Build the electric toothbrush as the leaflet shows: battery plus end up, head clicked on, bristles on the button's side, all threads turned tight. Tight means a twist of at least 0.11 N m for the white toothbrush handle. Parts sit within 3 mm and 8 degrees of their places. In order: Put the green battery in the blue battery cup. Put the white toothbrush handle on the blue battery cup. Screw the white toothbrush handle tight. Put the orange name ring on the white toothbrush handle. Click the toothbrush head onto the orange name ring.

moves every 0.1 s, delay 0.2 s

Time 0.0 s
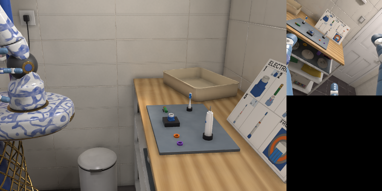C520 R399557451599507510511487401142t500418647i571541647m429541647e360486486

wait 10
R502500501t500506500i495497500m505497500
R503501502t500512500i490494500m510494500
Rt500511500i490494500m510494500
Rt500509499i491495499m509495499
Rt500506500i491495500m509495500
Rt500505500i490495500m510495500
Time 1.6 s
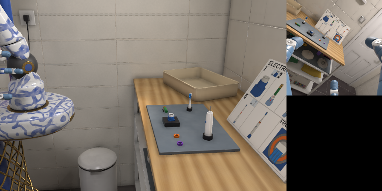C520 R399557452599507510511487401120t500431647i559534647m441534647e360486486

Rt500506500i490494500m510494500
Rt500507500i490494500m510494500
Rt500508500i490494500m510494500
Rt500508500i490494498m510494498
Rt500508500i490494494m510494494 B505497500
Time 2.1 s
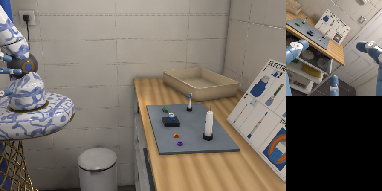C520 R399557452599507510511487401087t500443647i543525647m457525647e360486486

Rt500508500i490494490m510494490 B515491500
Rt500508500i489494488m511494488 B526484500
Rt500511495i490494492m510494492 B535479500
Rt500512491i491495496m509495496 B541475500
Rt500512488i498499498m502499498 B544473500
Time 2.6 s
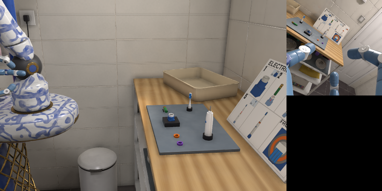C520 R409557445599507510511487401055t500456646i527516634m473516634e370486480

Rt500512490i496498499m504498499 B544473501
Rt500509495 B539476501
Rt500507498 B531481500
Rt500500502 B520488500
Rt500502499i490494494m510494494 B509495500
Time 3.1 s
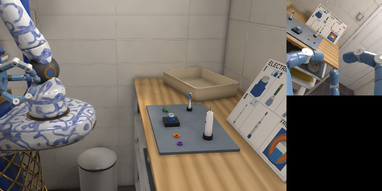C520 R430557430599507510511487401034t500474633i521512632m479512632e390486466

Rt500498499i500500501m500500501
Rt500503499i501500501m499500501
Ri505503503m495503503
hold
hold
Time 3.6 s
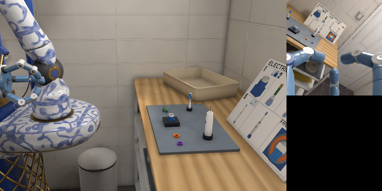C520 R431557430599507510511487401030t500475633i519511632m481511632e392486464

hold
R501500500500499500500
R503502501501498501500
R506504501501496503500
R510506502502493504500
R513507502502491505500
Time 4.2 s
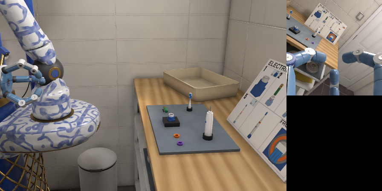C520 R432558430599509513514488402032t500476633i521512633m479512633e392486464

R516509503502489506500e511501490
R518511505502487508500e514501489
R521513506502485510500e515501488
R522515508502483511500e516501488
R524516508501482512500e519502488
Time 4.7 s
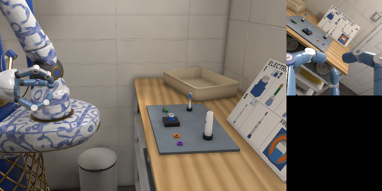C520 R441564433591520535537496407032t500476633i521512633m479512633e398486458

R526517509501481513500e523502489
R527518511499480514500e526502490
R528519512497478515500e528502491
R530520513496478515500e530502493
R531520514494478515500e533503496
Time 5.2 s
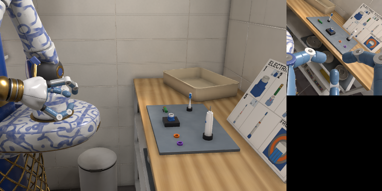C520 R453573439569537562564507424032t500476633i521512633m479512633e410488452

R532520516491477515500e536502500
R534520517489476514500e537502504
R536519518488477513500e538503507
R538518520486477511500e538503512
R539517523484477509500e538502516
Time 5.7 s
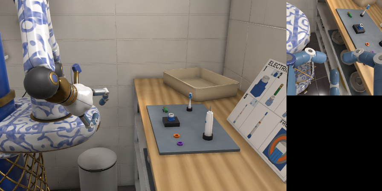C520 R468584447525560576588520456032t500476633i521512633m479512633e429490451

R541516527483478507500e536502521
R542515530483478504500e534503525
R543513534483478502500e532503528
R543511538483479500500e529502531
R542509543483480497500e525502534
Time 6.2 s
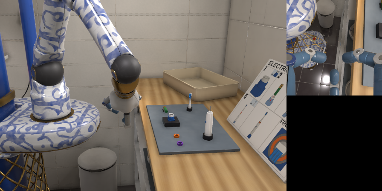C520 R489594460486580558596525489032t500476633i521512633m479512633e449492462

R540507548485481495500e521502536
R538505552486482494500e517502537
R535504554487482492500e513502538
R530502556489483491500e509502537
R525501558491484491500e505502535
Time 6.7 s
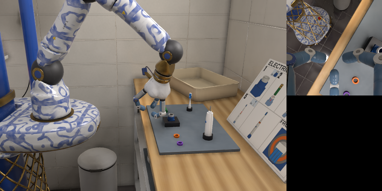C520 R512599486476595522596519521032t500476633i521512633m479512633e461493481

R521500558493485490500e502502533
R517499556494487490500e500501531
R512497553496488491500e498501529
R508497550497489492500
R505498545498490493500
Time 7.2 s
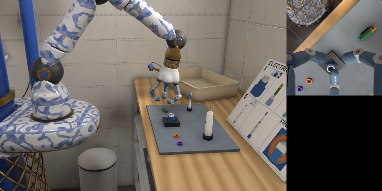C520 R523599513487599505590510542032t500476633i521512633m479512633e462495498

R504498538498492493500
R502498531499494494500
R500498525500495496500
R500499517500496498500
R500499508500498499500e497500507
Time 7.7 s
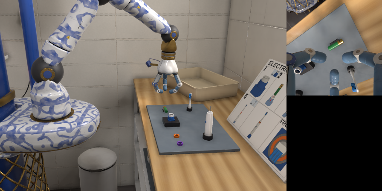C520 R526598534498600500583501555032t500476633i521512633m479512633e461495507

hold
hold
R500500500
hold
R500502500
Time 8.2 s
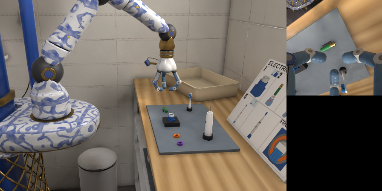C520 R526597537500600500582500557032t500476633i521512633m479512633e461495509

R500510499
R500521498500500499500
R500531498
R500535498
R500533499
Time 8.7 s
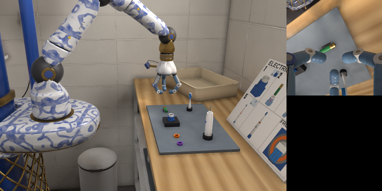C520 R526604536500600500582500557032t500476633i521512633m479512633e463498510

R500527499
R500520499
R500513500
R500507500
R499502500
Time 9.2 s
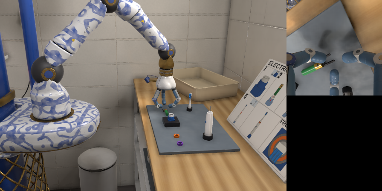C520 R526619536500600500582500557032t500476633i521512633m479512633e469503512

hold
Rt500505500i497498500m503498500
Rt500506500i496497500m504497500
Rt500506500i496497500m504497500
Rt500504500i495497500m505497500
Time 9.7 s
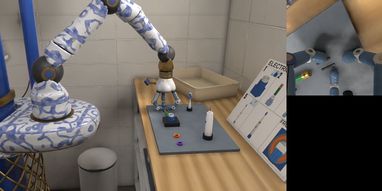C520 R526620536500600500582500557026t500480633i519511633m481511633e469503512

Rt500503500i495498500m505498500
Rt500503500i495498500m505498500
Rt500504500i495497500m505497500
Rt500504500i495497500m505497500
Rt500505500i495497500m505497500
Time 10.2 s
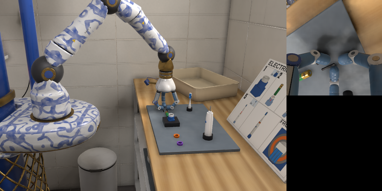C520 R526620536500600500582500557014t500485633i513508633m487508633e469503512

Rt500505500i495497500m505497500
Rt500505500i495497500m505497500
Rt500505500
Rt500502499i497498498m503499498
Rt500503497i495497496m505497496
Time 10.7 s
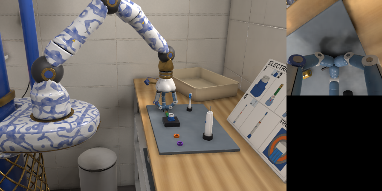C520 R526619536501600500582500557000t500492634i507504634m493504634e469503512

Rt500503497
Rm505497497
hold
R500498499m504498497
R500495497t500497499i501501498m498501498
R501492494500501500500t500489500i510506499m490506499
R501489490t500484502i514508500m486508500
R501489485t500487501
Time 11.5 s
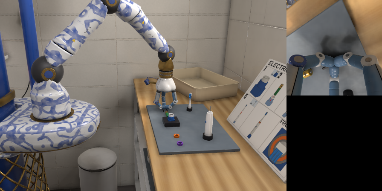C520 R526618535501600500582500557005t500488632i509505632m491505632e468502511

R501491480i507504500
R502492479t500498499
R501495480
R501497482
R501498486500501500500
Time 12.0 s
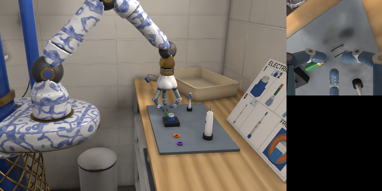C520 R526613526501600500582499557031t500476633i520512633m480512633e466499505

R501499491
hold
hold
hold
R500507500
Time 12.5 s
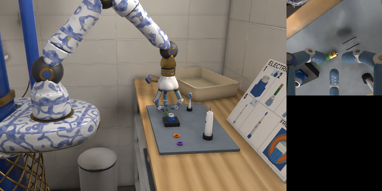C520 R527613521501600500583499556032t500476633i521512633m480512633e466498503

R500514500
R500516500
R499512500
R499507499
hold
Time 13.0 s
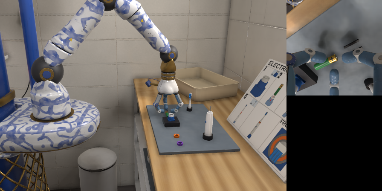C520 R527618521500600500583500556032t500476633i521512633m480512633e469501504

R500500500
Rt500504500i498499500m503498500
Rt500507500i496498500m505497500
Ri496498500
Rt500504500i496498500m505497500
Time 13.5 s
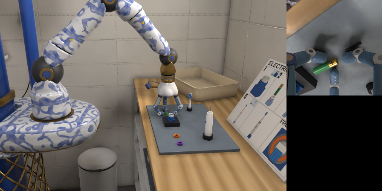C520 R526619521500600500583500556026t500479633i519511633m482510633e469501504

Rt500503500i496498500m505497500
Rt500503500i496498500m505497500
Rt500504500i496497500m505497500
Rt500499499i496497500m501500499
Rt500499499i496497500
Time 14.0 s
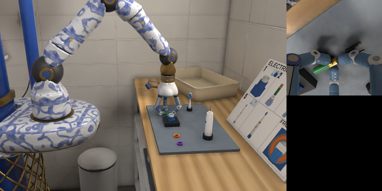C520 R526619521501600500583500556014t500484633i513508633m488507634e469501504

Rt500502499i498500499m503498498
Rt500506498i497499497m506496497
Rt500507497i495498496m508495495
Rm508494494
Rt500506496
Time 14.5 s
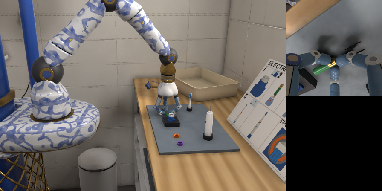C520 R526619521501600500583500556011t500485633i510506631m489508633e469501504

Rm507493494
Ri497498498
hold
R500499500
R500493500
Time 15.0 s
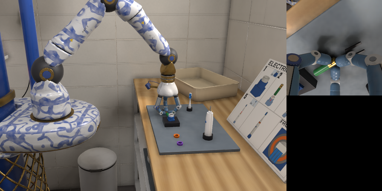C520 R526619521501600500583500556010t500485633i510506631m490508633e469501504

R500488499502501499500
R500487498505503497500
R499488496508505495500
R500488493512507493500i497498499m507492494
R500487491515508492500
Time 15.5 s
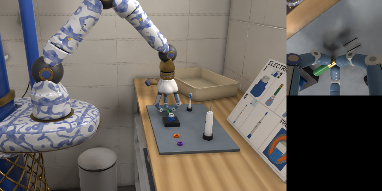C520 R527614520505600506585492552010t500485633i510506631m490508633e465497500

R500487489516509492500t500507495m507491493
R500488489516508492500i496498498
R500488488517508492500t500508494m508490492
R501488487518508493500i495498497m509490491
R501488487518508493500
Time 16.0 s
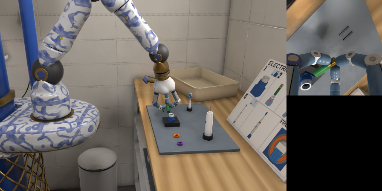C520 R527608516522592531589467533010t500485633i510505632m490508633e458491483

R501488487518507494500
R501488487518507494500i496498498
R501489487519507494500
R501489487520507494500
R502488487520506495500
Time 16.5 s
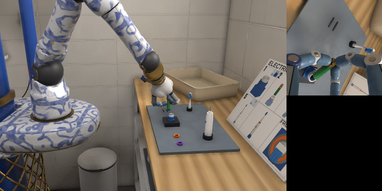C520 R528602510538576553587451508009t500485632i509505631m491508633e451494459

R502488487520505495500
R502489488520505495500
R501490487520505495500e487533456
R500492488520504496500t500508495i497498498m508489491e488534461
R501495489520503496500e490537464
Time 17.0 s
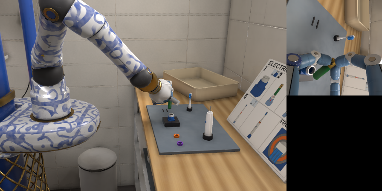C520 R529594503551547572581446478009t500485632i509506632m490508633e444508433

R501496490520503496500
R501498491520503496500
R500501492519502497500
R500505494519501497500
R500507496518501497500
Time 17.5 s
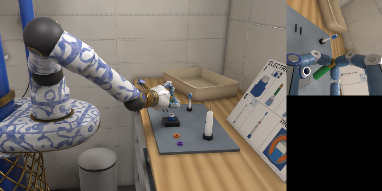C520 R529593499556519580577452457009t500485632i509506632m490508633e439528417

R500507497514501498500i498498499
R500506499510500499500
R500504500505500499500
hold
hold
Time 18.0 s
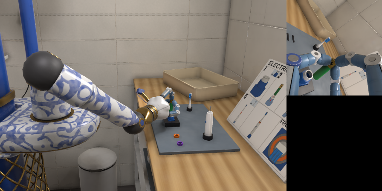C520 R529595498558499582575460447009t500485632i509505632m491508633e440545411

R500499500501500500500
R500500501505500499500
R500502502510500497500
R501503502512500496500
R500503502511500496500
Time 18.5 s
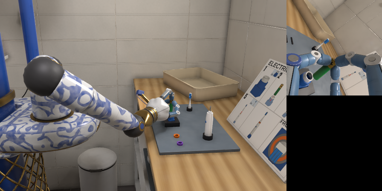C520 R529595498557489581574463443009t500485632i509505632m491508633e441550410

R500503501507500497500
R500504500
R500505500
R500506500
R500506500
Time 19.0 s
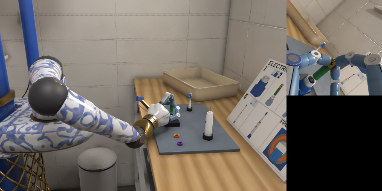C520 R529597499557480580572466440009t500485632i509505632m491508633e442560409

R500505501
R500505501
R500505500
R500505500
R500505500
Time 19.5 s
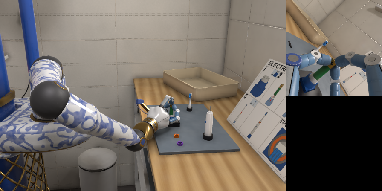C520 R529600499557480580572466440009t500485632i509505632m491508633e443562410

R500505500
R500505500499500501500
R500505500498500502500
R500505500497500503500
R500505500496500503500
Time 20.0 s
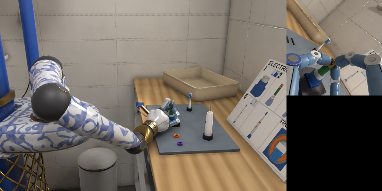C520 R529603499557483580573466441009t500485632i509505632m491508633e443563410

R500505500495500503500
R500505500495500503500
R500505500496500503500
R500505500496500503500
R500505500496500503500
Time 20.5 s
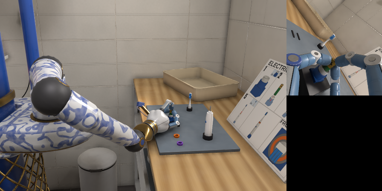C520 R530606499558492581575466443009t500485633i509505631m491508633e443559410

hold
R500500500500500500500t500509494m507488491
hold
hold
hold
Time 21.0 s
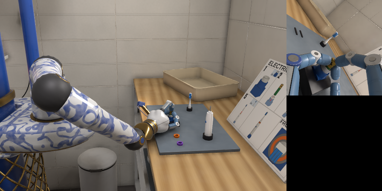C520 R530607499558494581575466444009t500485633i509505631m491508633e444557410

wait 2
Rt500507495i498499500m507492493
Rt500503498i499499500m502496498
R500500499t500499500i501500500m499500500
Ri501501500m499501500
Rt500498500i502501500m498501500
Rt500497500i502501500m498501500
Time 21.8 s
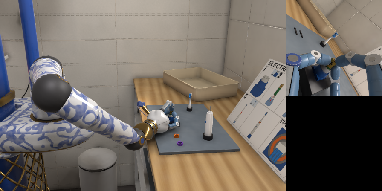C520 R530607499558494581575466444011t500484633i510506632m490508633e444557410

Rt500495500i504502500m496502500
Rt500497500
Rt500499500i502501500
Rt500501500i502501501m497500500
hold
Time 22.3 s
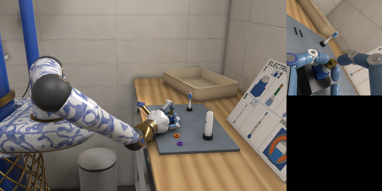C520 R530607499558494581575466444020t500480633i514508632m486511633e444557410

Rt500501500m498499500
Ri501501500
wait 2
R497493496496501497500t500496500i505502500m496502500
R495486492491501493500t500491499i509505500m492504499
R499484490481502489500
R506484491471503487500t500495500
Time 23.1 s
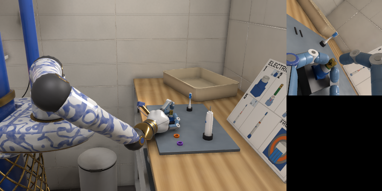C520 R528604497559497581573459446029t500477633i520511632m481511633e441554410

R510485490464502484500m498501500
R512486488461499482500
R513487487460496482500
R513487487460495483500
R514487487459493484500
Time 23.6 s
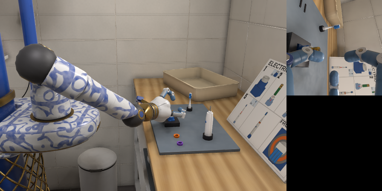C520 R534598491562529573553416488040t500472633i525514633m476514632e436532414

R514488487459491485500
R515488487459488486500
R514489486459486488500
R514489487459485490500
R514489488460484492500
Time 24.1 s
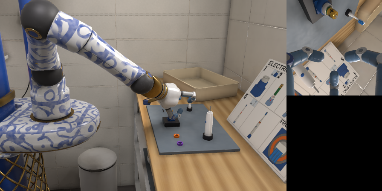C520 R541592483562560551524424560040t500472633i525514633m476514632e439506433

R514489488460482494500
R514490487460481496500
R514489487460480498500
R514489487460479500500
R513490487461477502500
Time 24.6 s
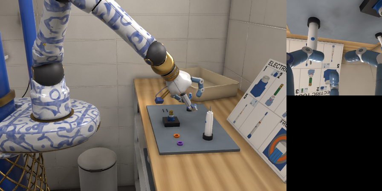C520 R548588475558578524492477597040t500472633i525514633m476514632e446490463

R511492488463475503500
R508495490467472503500
R505497494469468503500
R502500496471464504500e504501504
R501501499475463504500e502501499
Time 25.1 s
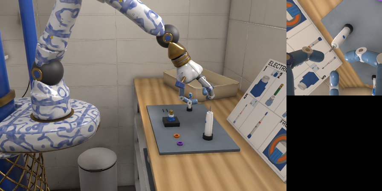C520 R554583469552585494442540571040t500472633i525514633m476514632e451489476

R499501499485475502500
R499501499494491501500
R500500500499499500500
hold
hold
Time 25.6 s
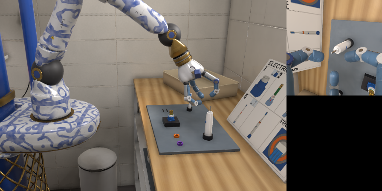C520 R554583468551586492420551533040t500472633i525514633m476514632e452489476

R503502500501500503500
R508505500501500507500
R513508499502500512500
R514510499502500515500
R511515499502500517500
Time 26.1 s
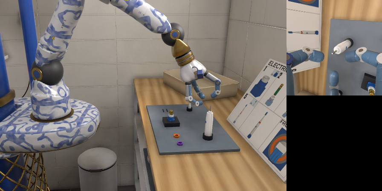C520 R556585468545589493417545534040t500472633i525514633m476514632e457493474

R507518499502500518500
R504520499503500518500
R501521500503500517500t500504500i498499500m502499500
R500520501502500514500t500503499i498499499m502499499
R500517500501500512500t500506497i493496496m507496496
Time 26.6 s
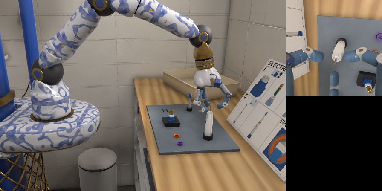C520 R560594468515599498408514535040t500472633i525514633m476514632e475508470

R500515500500500507500t500499500i499500500m500500501
R500514500500500503500t500503499i495497498m505497498
R499508500t500499501i501500502m499501502
Rt500502499i496498499m504498499
Rt500499501i502501502m498501502
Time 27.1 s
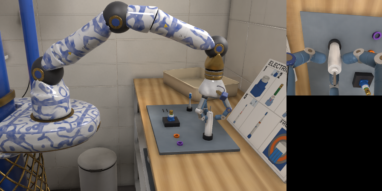C520 R559602468500600500407500535029t500476631i520512631m481511631e481516470

Rt500502501i499500501m501499501
Rt500504501i497498501m503498501
Rt500505501
Rt500504500i496498500m504498500
Rt500499500i496498500m500500501
Rt500503498i495497497m505497497
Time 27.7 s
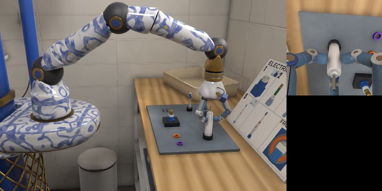C520 R559602468500600500407500536022t500481633i517510632m484509633e481516470

Rt500508495i490494492m511493492
Rt500510494i488493491m514492490
hold
hold
R500494500i488493492
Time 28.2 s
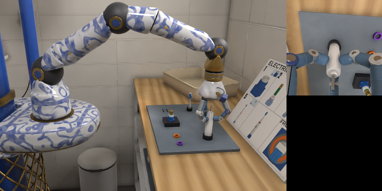C520 R559602468500600500407500536019t500481632i515509631m485508632e481516470

R500488500t500509494i488493491
R500484500m514492490
R498483501t500510494i487492491
R491483509
R481484518i487492490
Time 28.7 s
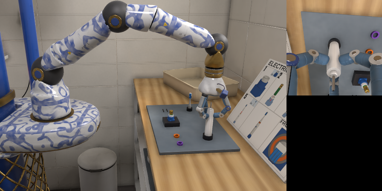C520 R559597468500600500407500536019t500482632i515509631m485509632e480514470

R472486527
R467487532
R464488535501500499500
R464489535
R465490535
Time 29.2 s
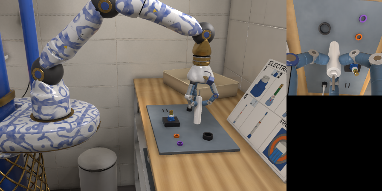C520 R545590483502600500407502536019t500482632i515509631m485509632e467499475

R467491532
R473494526
R481496518
R491498509
hold
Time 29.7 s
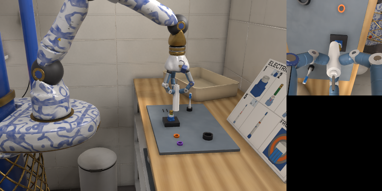C520 R530586497502600500407502536019t500482632i515509631m485509632e455490482

R500500500
hold
hold
R499501500
R499502500499500500500
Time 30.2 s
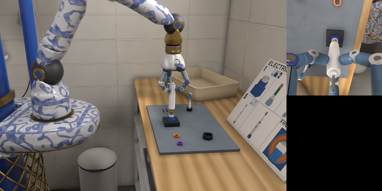C520 R529586498501600501407501536019t500482632i515509631m485509632e455490482

R500503500
R500504500
R500505500
R500505500
R500505500
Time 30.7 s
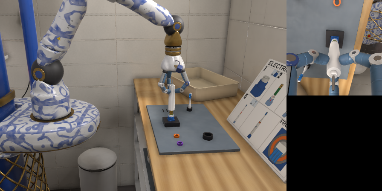C520 R529588498501600500407501536019t500482632i515509631m485509632e456490482

R500505500
R500504500
R500504500
R500505500
R500505500
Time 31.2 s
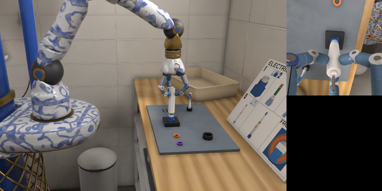C520 R529590498501600500407501536019t500482632i515509631m485509632e457491482

R500504500
R499504500m514491489
R499505500
R500505500
hold
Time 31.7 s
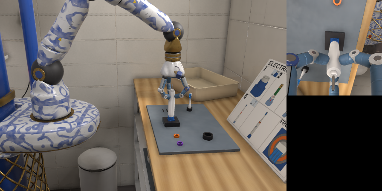C520 R528593498501600500407501536019t500482632i515509631m485508632e458492482

R500499500
hold
R500500500
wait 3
R500500500500507500500
R500500500500521500500
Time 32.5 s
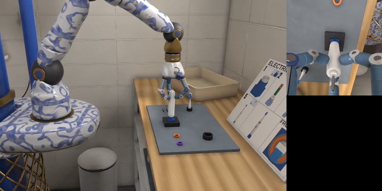C520 R529593498501600500407502536019t500482632i515509631m485508632e458492482

R500500500500535500500
R500499500500545500500
R500500500500551500500
R500500501500553500500
R500499500500554500500
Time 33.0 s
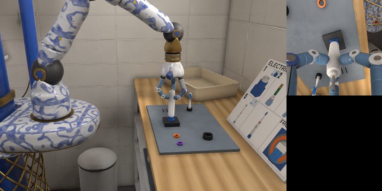C520 R529593498501600499440502580019t500482632i515509631m485509632e458491485

R501499500500554500500
R501500500500554500500
R500500500500553500500
R500499500500553500500
R500499500500553500500
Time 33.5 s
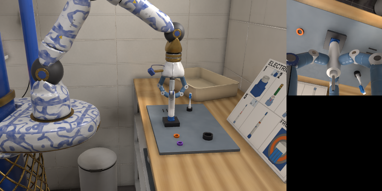C520 R529593498500600498543502590019t500482632i515509631m485509631e458491491

R500500500500554500500
R500500500500554500500
R500500500500553500500
R500499499500553500500
R500500499500554499500
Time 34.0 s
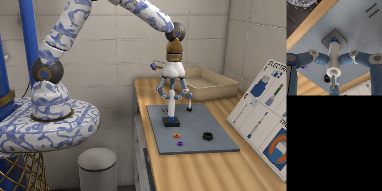C520 R529593498499600499599501514019t500482632i515508631m485509631e458492495

R500500500500554499500
R499500500500553500500m513490489
R499500499500553500500
R499500500500554500500
R499500500500554500500
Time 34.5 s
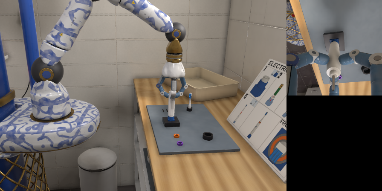C520 R529593498499600500566501425019t500482632i515508631m485508632e458492500

R500500500500553500500
R500500500500553500500
R499500500499554500500
R499500500499554500500
R499500501500553500500
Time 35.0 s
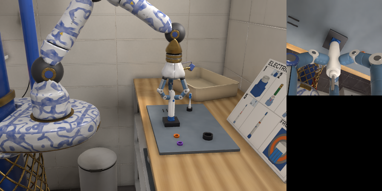C520 R529593498500600501482501402019t500482632i515508631m485508632e457493505

R499500501500553500500
R499500500500554500500
R500500501499554500500
R500501501499550500500
R500501501500543500500
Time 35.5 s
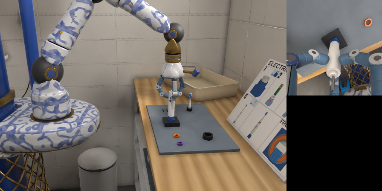C520 R528593498501600501408501461019t500482632i515508631m485508632e457494512

R499500500500531500500t500506497i492496496m508494495
R500500500500515500500t500501500i499499500m501499500
Rt500499500i501500500m499500500
Rt500498500i501501500m499501500
Rt500498499i502501499m498501499
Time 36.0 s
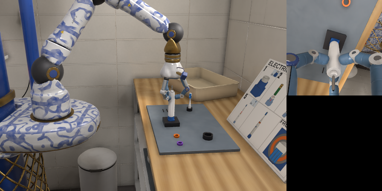C520 R529593498502600500401502516021t500481632i516509632m485509632e457495516

Rt500498500i502501500m498501500
Rt500495500i505503500m494503500
Ri504503501m495503501
Rt500497501
hold
R500500500500494500500
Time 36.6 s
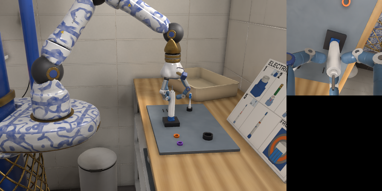C520 R529594498502600500401502516034t500474632i521512632m478512632e457495516

R500500500500480500500
R500500500499465500500
R500500499499453500500
R500500499500447500500
R500499499500445500500
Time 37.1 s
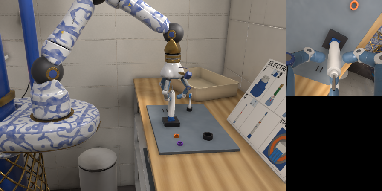C520 R529594498501600499405501470035t500474633i522512632m478513632e457494512

R500499500499445500500
R500499500499444500500
R500500500500444501500
R500500499500445501500
R500500500500445500500
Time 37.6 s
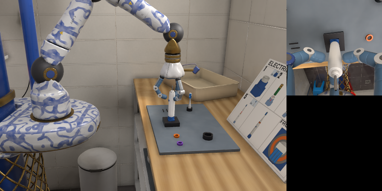C520 R529594498501600500477500403035t500474633i522512632m478513632e457492505

R500499500500445500500
R500500500500444500500
R500500500500444500500
R500500500500445500500
R500499499500445500500
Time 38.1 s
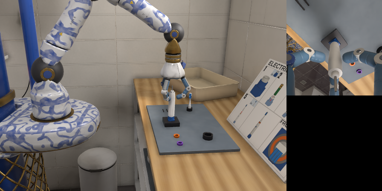C520 R529594498501600500564499423035t500474633i522512632m478513632e457491499

R500499499499444500500
R500500500499444500500
R500500500500445501500
R500500500500445501500
R500500500500444500500
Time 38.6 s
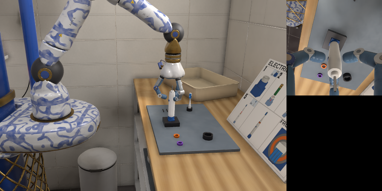C520 R529594498501600500597499525035t500474633i522512632m478513632e458491493

R500500500500444500500
R500500500499445500500
R500500500499445500500
R500499500500445501500
R500499500500444501500
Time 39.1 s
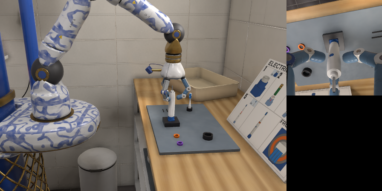C520 R529594498501600500539500592035t500474633i522512632m478513632e458491488

R500500500500444500500
R500500500500445500500
R500500499500445500500
R500500500500444500500
R500500500500444500500
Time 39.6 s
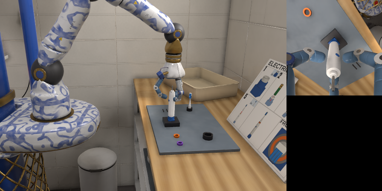C520 R529594498500600499433500574035t500474633i522512632m478513632e459492482

R500499500500445500500
R500499499500449500500
R500500499500456500500
R500500500500469500500
R500500500500485500500
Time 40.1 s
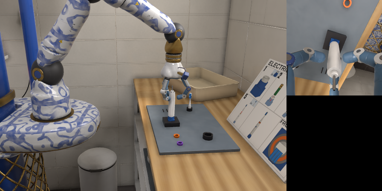C520 R529594498500600500400500495035t500474633i522512632m478513632e460494476

hold
hold
Rt500503500i498499500m502499500
Rt500506500i496498500m504498500
Rm504498500
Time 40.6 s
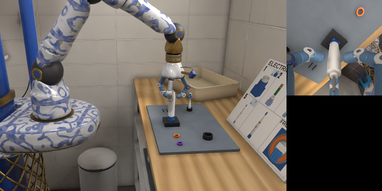C520 R529594498500600499403500475034t500475633i521512632m478512633e460494475

Rt500504500i496498500m504498500
Rt500503500i496498500m504498500
Rt500503500i496498500m504497500
Rt500499500i500499500m501500500
Rt500504496i493496495m507496495
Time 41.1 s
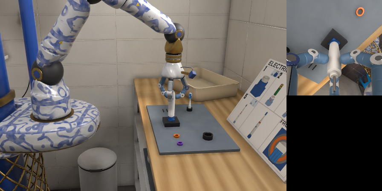C520 R529594498500600500403500475022t500481633i516509633m483510633e460494475

Rt500511492i485491488m515491488
Rt500516489i480489483m520488483
Ri481489485
R500500500t500514491
hold
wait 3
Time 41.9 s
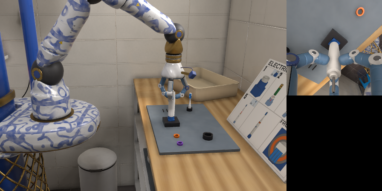C520 R529594498500600499403500475019t500482632i515508631m484509632e460494475

R500500500
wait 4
R500500500
hold
hold
R500500500500501500500
R499501500500513500500
R499500500500527500500
R499500500500541500500
R500500500500550500500
R499500501500553500500
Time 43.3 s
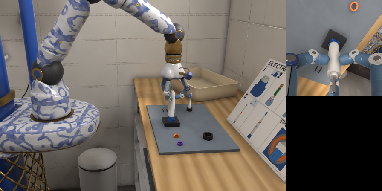C520 R529594498500600500401500511019t500482632i515508631m485509631e459493477

R499500500500553500500
R499500500500553500500
R499500501500554500500
R500501501500554500500
R500500501500554500500
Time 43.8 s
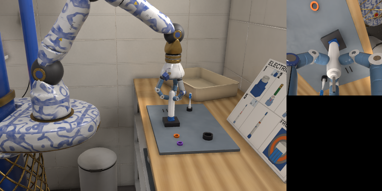C520 R528594498500600500454501589019t500482632i515508631m485509631e458492483

R500500501500554500500
R500500501500553500500
R500500500500553500500
R500500500500554500500
R500499501500554500500
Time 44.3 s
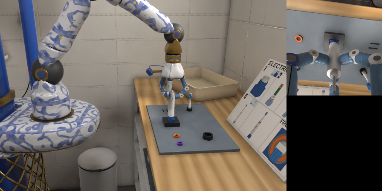C520 R528594498500600499558500582019t500482632i515508631m485509631e458491489

R500499501500554500500
R500500500500554499500
R500500500500554499500
R500499500500553500500
R500500500501553500500
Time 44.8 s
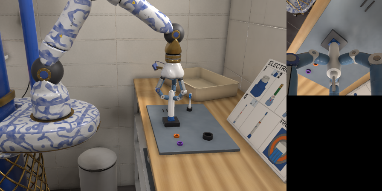C520 R528594499500600499600500496019t500482632i515508631m485509631e458491494

R500500500501554500500
R500499500500554500500
R501500500500554500500
R500500500500554500500
R500500500500553500500
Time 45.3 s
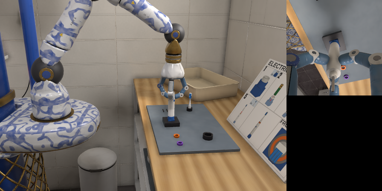C520 R529594499500600500559500419019t500482632i515508631m485509631e458492499

R500500500500553500500
R500500499500554500500
R500500499500554500500
R499500500500554500500
R499501500500553500500
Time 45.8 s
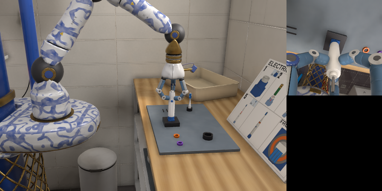C520 R529594498500600500456500410019t500482632i515508631m485509632e458493505

R499501500500548500500
R500500500500543500500
R500500500500536500500
R500501500500529500500
R499501500500523500500
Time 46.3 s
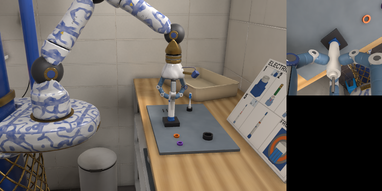C520 R529594498500600500407500464019t500482632i515508631m485509632e458494510

R499500500500520500500i480491484m518487484
R500500500500518500500
R500500500500517500500
R500500500500515500500
R499500500500513500500
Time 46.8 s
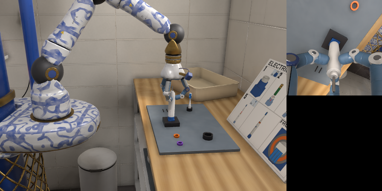C520 R529594498501600499400501501019t500482632i516507631m486509632e457495513

R499500500500509500500
R500501500500506501500
R500500500500505501500
R500500500500504500500i478492484m516485484
R499500500500504500500
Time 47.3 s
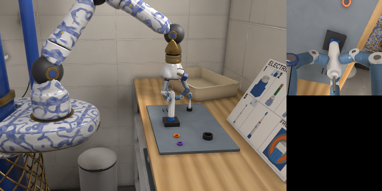C520 R529594498500600499401500516019t500482632i517507631m486510632e458496515

R499500500500504500500
R500500500500500500500
Ri477494484
hold
hold
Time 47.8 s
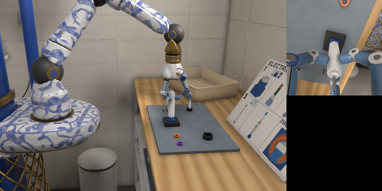C520 R529594498500600499402500518019t500482632i517507631m486510631e458497517

Rm515484485
Ri478493484m516486485e500498496
Rt500507496i489497494m508492494
Rt500499500i499500500m501500500
Ri501500500m499500500
Rt500498500i501501500m498501500
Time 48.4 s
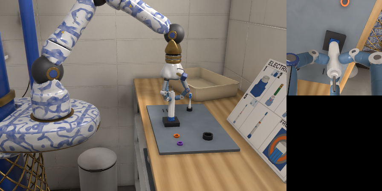C520 R529594498500600499402500518021t500481632i518507632m486510632e458496516

Rt500498500i501501500m498501500
Rt500497500i502502500m497501500
Rt500497500m497501500
Rt500499500m497501500
Ri501502500
Rm498500500
Ri500502500
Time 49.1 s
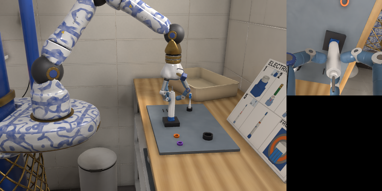C520 R529594498500600499402500518029t500477632i520510632m481512632e458496516

Rt500499501m499500501
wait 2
R500490500500496499500m499500500e494497502
R500479500499491496500e486493503
R499471498498484491500e473486502
R498470495496478486500e463479493
R499484488493473482500
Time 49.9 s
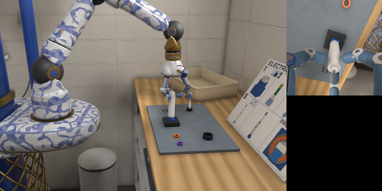C520 R529587498507600498400507505031t500476633i520511632m479512633e452493517

R500503481490470481500
R501523476488469483500
R501536473487469486500
R502540472488469496500
R503538472489468508500
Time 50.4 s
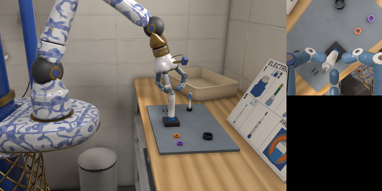C520 R529589489536593494415530456031t500476633i520511632m479512633e442485506

R504535475491469516500
R504531479494470520500
R503529481497472520500
R503528482499475519500
R502524486500481514500
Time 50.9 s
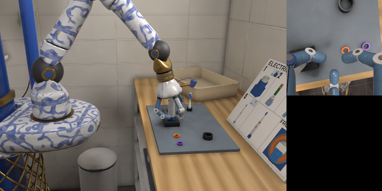C520 R531608476519598497450506413031t500476633i520511632m479512633e463495500

R501519491501488509500
R500511495501495504500
hold
R500500500500500500500
hold
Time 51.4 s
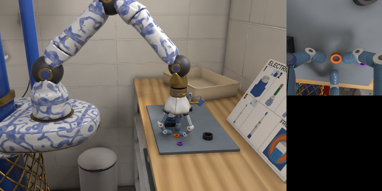C520 R531618471500600500473500404031t500476633i520511632m479512633e473504496

hold
R500505499
R501509498499500500500t500503500i498499501m503498500
R501507499t500506500i496498501m504497500
Rm504497500
Rt500504500i495497500m505497500
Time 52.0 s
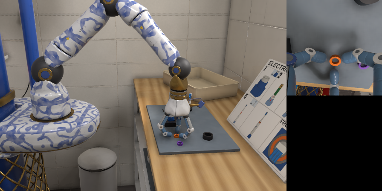C520 R531620470500600499473499404029t500478633i519511633m480511633e475505496

Rt500503500i495497500m505498500
Rt500504500i495497500m505498500
Rt500499499i499500499m501500499
Rt500501498i496498497m503498497
Rt500503497i494497495m506496495
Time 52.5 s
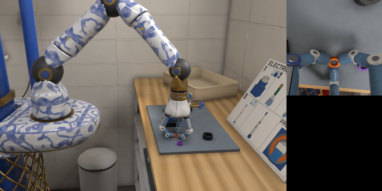C520 R531620471500600499473499404018t500483633i514508633m485508633e475505496

Rt500505497i492496495m507496495
Ri493496496
hold
hold
R500493499500496500500
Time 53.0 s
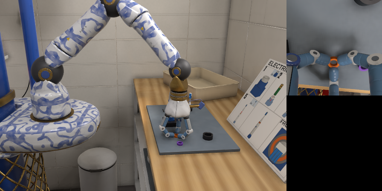C520 R531620471500600499473499404015t500483632i513507632m486507632e475505496

R500484499500491500500
R500472500500486500500
R500462501500482500500
R499453505500481500500
R499447511500481501500
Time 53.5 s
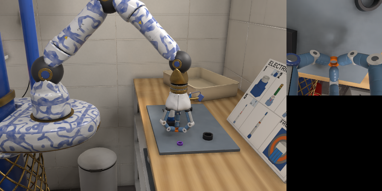C520 R531607471501600499496499400015t500483632i513507632m486507632e469500495

R498448521500481501500
R498452529500481501500
R497455535500481501500
R497458538500480501500
R497468540500480501500
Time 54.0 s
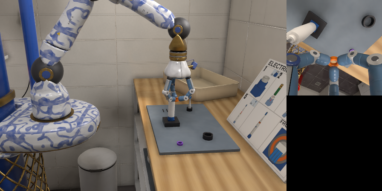C520 R530583482501600499527499404015t500483632i513507632m486507632e456490496

R497481538500481501500
R498500525500481501500
R499514511500482501500i495495496m506497497
R500514503500489501500
hold
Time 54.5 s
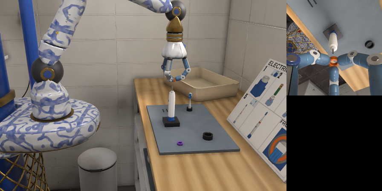C520 R529578497500600498561499420015t500483632i513507632m487507632e452489499

hold
hold
hold
R500500500496500501500
R500501501492500503500
R501501501490500504500
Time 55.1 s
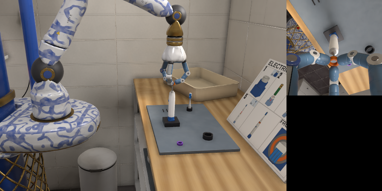C520 R529578498500600498561498421015t500483632i513507632m487507632e453489500

R501501501491500503500
R500503500494500502500
R500505500
R500505500
R500505500
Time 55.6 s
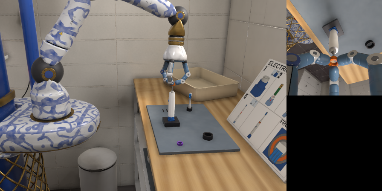C520 R529580498494599484562491422015t500483632i513507632m487507632e456492504

R500505500
R500505500
R500505500
R499506500m505496496
R500506500
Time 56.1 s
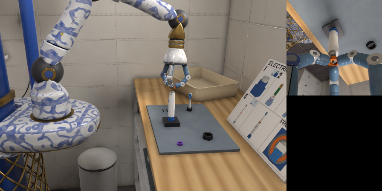C520 R529583498494599484562491422015t500483632i513507632m487507632e457492504

R500505500
R500505500
R500505500
R500505500
R500504500
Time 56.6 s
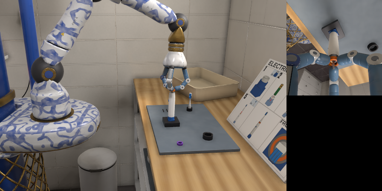C520 R529586498494599484562491422015t500483632i513507632m487507632e458493504

R500503500
R500500500
hold
hold
hold
hold
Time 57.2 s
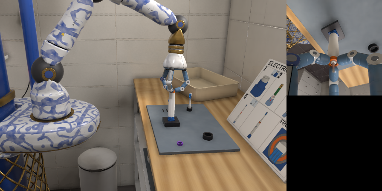C520 R529587498494599484562491422015t500483632i513507632m487507632e458493504

hold
Rt500504498i497497498m504497498
Rt500501499i499499499m501499499
Rt500499500i501500500m499500500
Rt500498500i501501500m499501500
Rt500498500i502501500m498501500
Rt500497500i502501500m497502500
Ri503501500
Rt500499500i503502500m497502500
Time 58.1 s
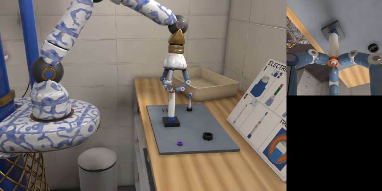C520 R529587498494599484562491422020t500480632i515508632m485508632e458493504

Rm498502501
hold
hold
hold
R499490499501500499500t500497500i503502500m497502500
R500481500502500497500t500494500i506504500m495504500
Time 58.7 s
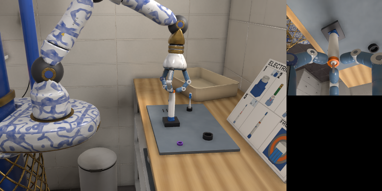C520 R529586498494599484562491422025t500479632i518510632m482510632e458493504

R501476503504500493500m495503500
R504478509506499489500
R508487517508499486500
R513498524509499485500
R517510530509499485500
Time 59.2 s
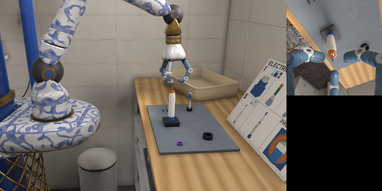C520 R531577502510599492561488422038t500473632i524514632m477513633e449487501

R518517534509499485500
R519520537509499484500
R520521537509499484500
R519522535509499485500
R517522532508499486500
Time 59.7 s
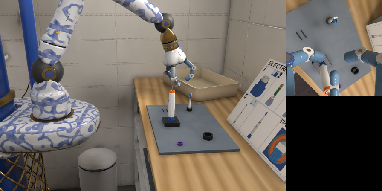C520 R543586522539592509558483420038t500473632i524514632m476513633e449488503

R513519524506499489500
R508515516504499492500
R503509508
R501504502
R500501500501500500500
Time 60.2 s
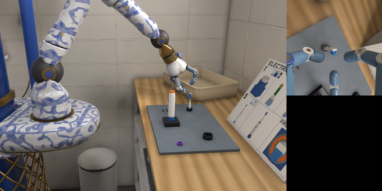C520 R549593531551585516556481420038t500473632i524514632m476513633e454491505

R500500500
hold
R501500500
R504503501499500503500
R508506503498500507500
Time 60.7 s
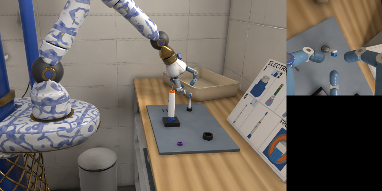C520 R549593531551585517556482419038t500473632i524514632m476513633e454491505

R512510505496500511500
R514514505495500514500
R511519503494500517500
R505523501494500518500t500503500i498499500m502499500
R502524500494500517500t500506500i496498500m504498500
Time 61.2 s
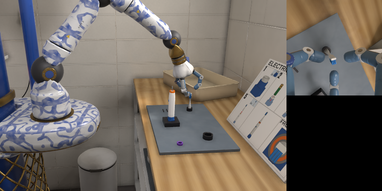C520 R554600533531594510560489420038t500473632i524514632m476513633e465500511

R501524500495500516500m504498500
R500522500495500514500i496498500m504498500
R500519500496500512500t500498500i499500500m501500500
R500516500498500507500t500500499i497498498m503498498
R500514500499500503500t500501500i499499500m502499500
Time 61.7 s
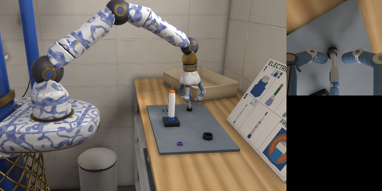C520 R553613533502600500561499421029t500478632i519512632m481511633e479516516

R499509500t500501499i498499499m502499499
Rt500503499i495497498m505497498
Rt500500501i500500501m500499500
Rt500502500i498499499m503498499
Rt500501501i500500502m500500502
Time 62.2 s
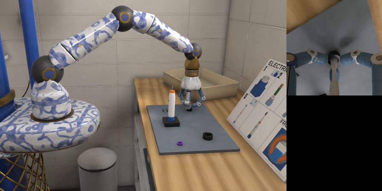C520 R553616533501600500561499421020t500480632i516509631m485508631e481519517

Rt500504500i497498501m503499501
Rt500504500m503499501
Rt500504500i496498500m504498500
Rt500504500i496498500m504498500
Rt500504500i496498500m504497500
Rt500504500i496498500m504497500
Rt500499500i500499500m500499500
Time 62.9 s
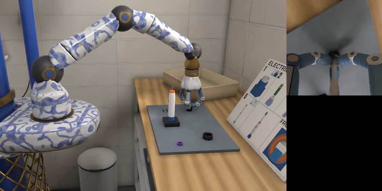C520 R553616533501600500561499421010t500486632i512507632m489506632e481519517

Rt500501498i497498497m503498497
Rt500504497i494496495m506497495
Rt500506496i491495493m509496493
Ri492496495m508496495
hold
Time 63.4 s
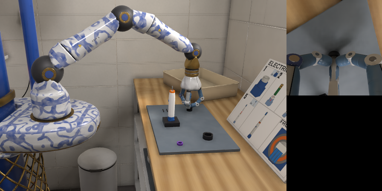C520 R553616533501600500561499421007t500487631i510505632m491505632e481519517

hold
R500493500
R500486500500501500500
R499481499500503500500
R498480498500507500500
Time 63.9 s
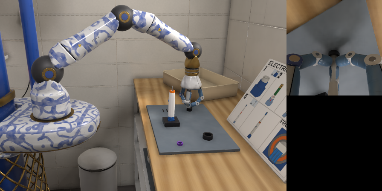C520 R553613532501600500561499421007t500487632i510505632m491505632e480518516

R493475490501515500500
R487469481501523500500
R482465473500528500500
R478465469500530501500
R476466467500531501500
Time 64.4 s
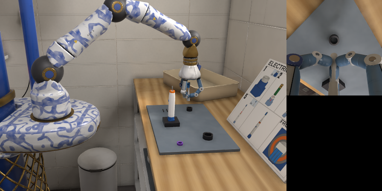C520 R547597524502600501528500404007t500487632i510505632m491505632e472507514

R475466465500531501500
R475466465500531501500
R476467465500531501500
R477469467500531501500
R479474470500529502500
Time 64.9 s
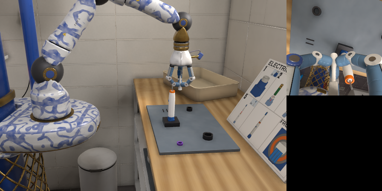C520 R535581508502600501477502403007t500487632i510505632m491505632e457493507

R485485478499523502500
R491496487499516501500
R496501495499509501500
hold
hold
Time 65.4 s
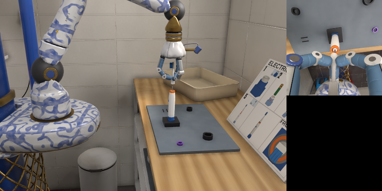C520 R528575498501600501443501418007t500487631i510505632m491505632e450488504

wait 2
R500501500
R500502500499499501500
R500503500
R500505500500500500500
R500505500
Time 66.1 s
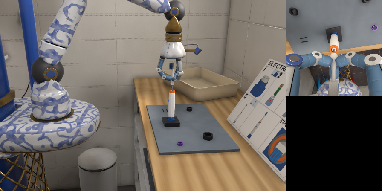C520 R528575498500600499444500417007t500487631i510505632m491505632e451489505

R500505500
R500505500
R500505499i493496495m507495494
R500504499
R500505500
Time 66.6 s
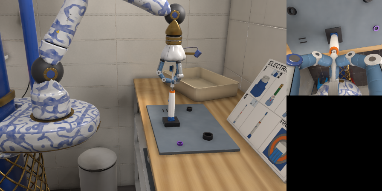C520 R528578498500600500443500418007t500487631i510505632m491505632e452489505

R500506501
R500507500
R500506500
R500507500
R500508500
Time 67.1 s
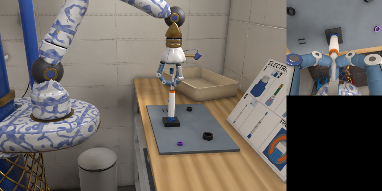C520 R528580498500600500443500418007t500487631i510505631m491505631e452490505

R500509500
R500510501
R500508501
R500508501
R500508500
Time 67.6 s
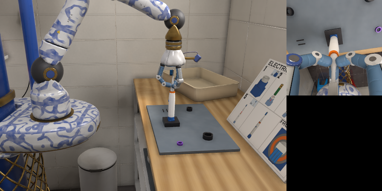C520 R528582498501600500443500418007t500487631i510506631m491505631e453490505

hold
hold
R501500500500500500500
hold
hold
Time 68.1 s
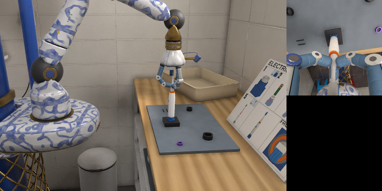C520 R529582498501600500443500418007t500487631i510505631m491505631e453490505

hold
hold
R500500500
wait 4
Rt500503498i496498497m505498497
Rt500501500i499500500m501500500
Rt500499500i501500500m499500500
Rt500498500i502501500m498501500
Rt500497500i502501500m498501500
Rt500497500i503501500m497502500
Rt500492501i507504501m492505501
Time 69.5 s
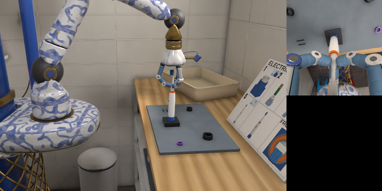C520 R529582498501600500443500418010t500485631i511506631m490505631e453490505

Rt500492501i508505501m491506501
hold
hold
Ri502501500
hold
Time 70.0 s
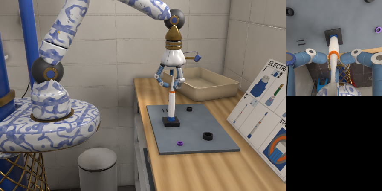C520 R529582498501600500443500418030t500476632i519511632m480511632e453490505

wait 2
R500495500t500495500i504503500m496502500
R499489501t500494500i505503500m494503500
R498476501500500496500
R498465500500500492500
R496459499501500487500
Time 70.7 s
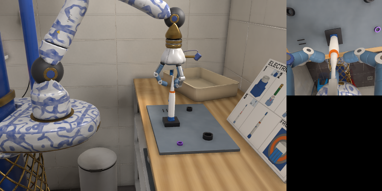C520 R529577498503600500444502417042t500471632i525514632m475514633e450488504

R493460499501500485500
R481467498501500484500
R470475497501500484500
R464480497502500484500
R466484497501500486500
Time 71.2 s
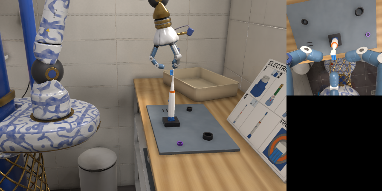C520 R522558497530595502446518418044t500470632i526515632m474515633e424480490

R474488498500500490500
R483492499500500493500
R491496499
hold
hold
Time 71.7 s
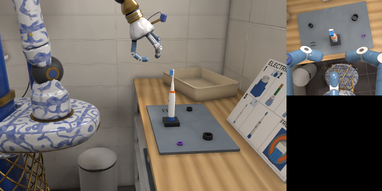C520 R510552496547588503451529418044t500470632i526515632m474515633e403481476

R501500501
hold
hold
hold
hold
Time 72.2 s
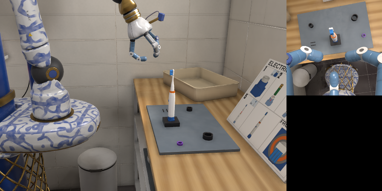C520 R510552497546589503450528418044t500470632i526515632m474515633e403481476

hold
hold
hold
hold
hold
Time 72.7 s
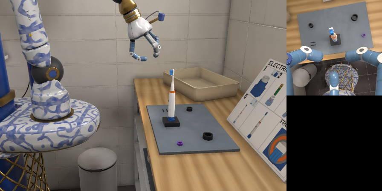C520 R510552497546589503450528418044t500470632i526515632m474515633e403481476

done
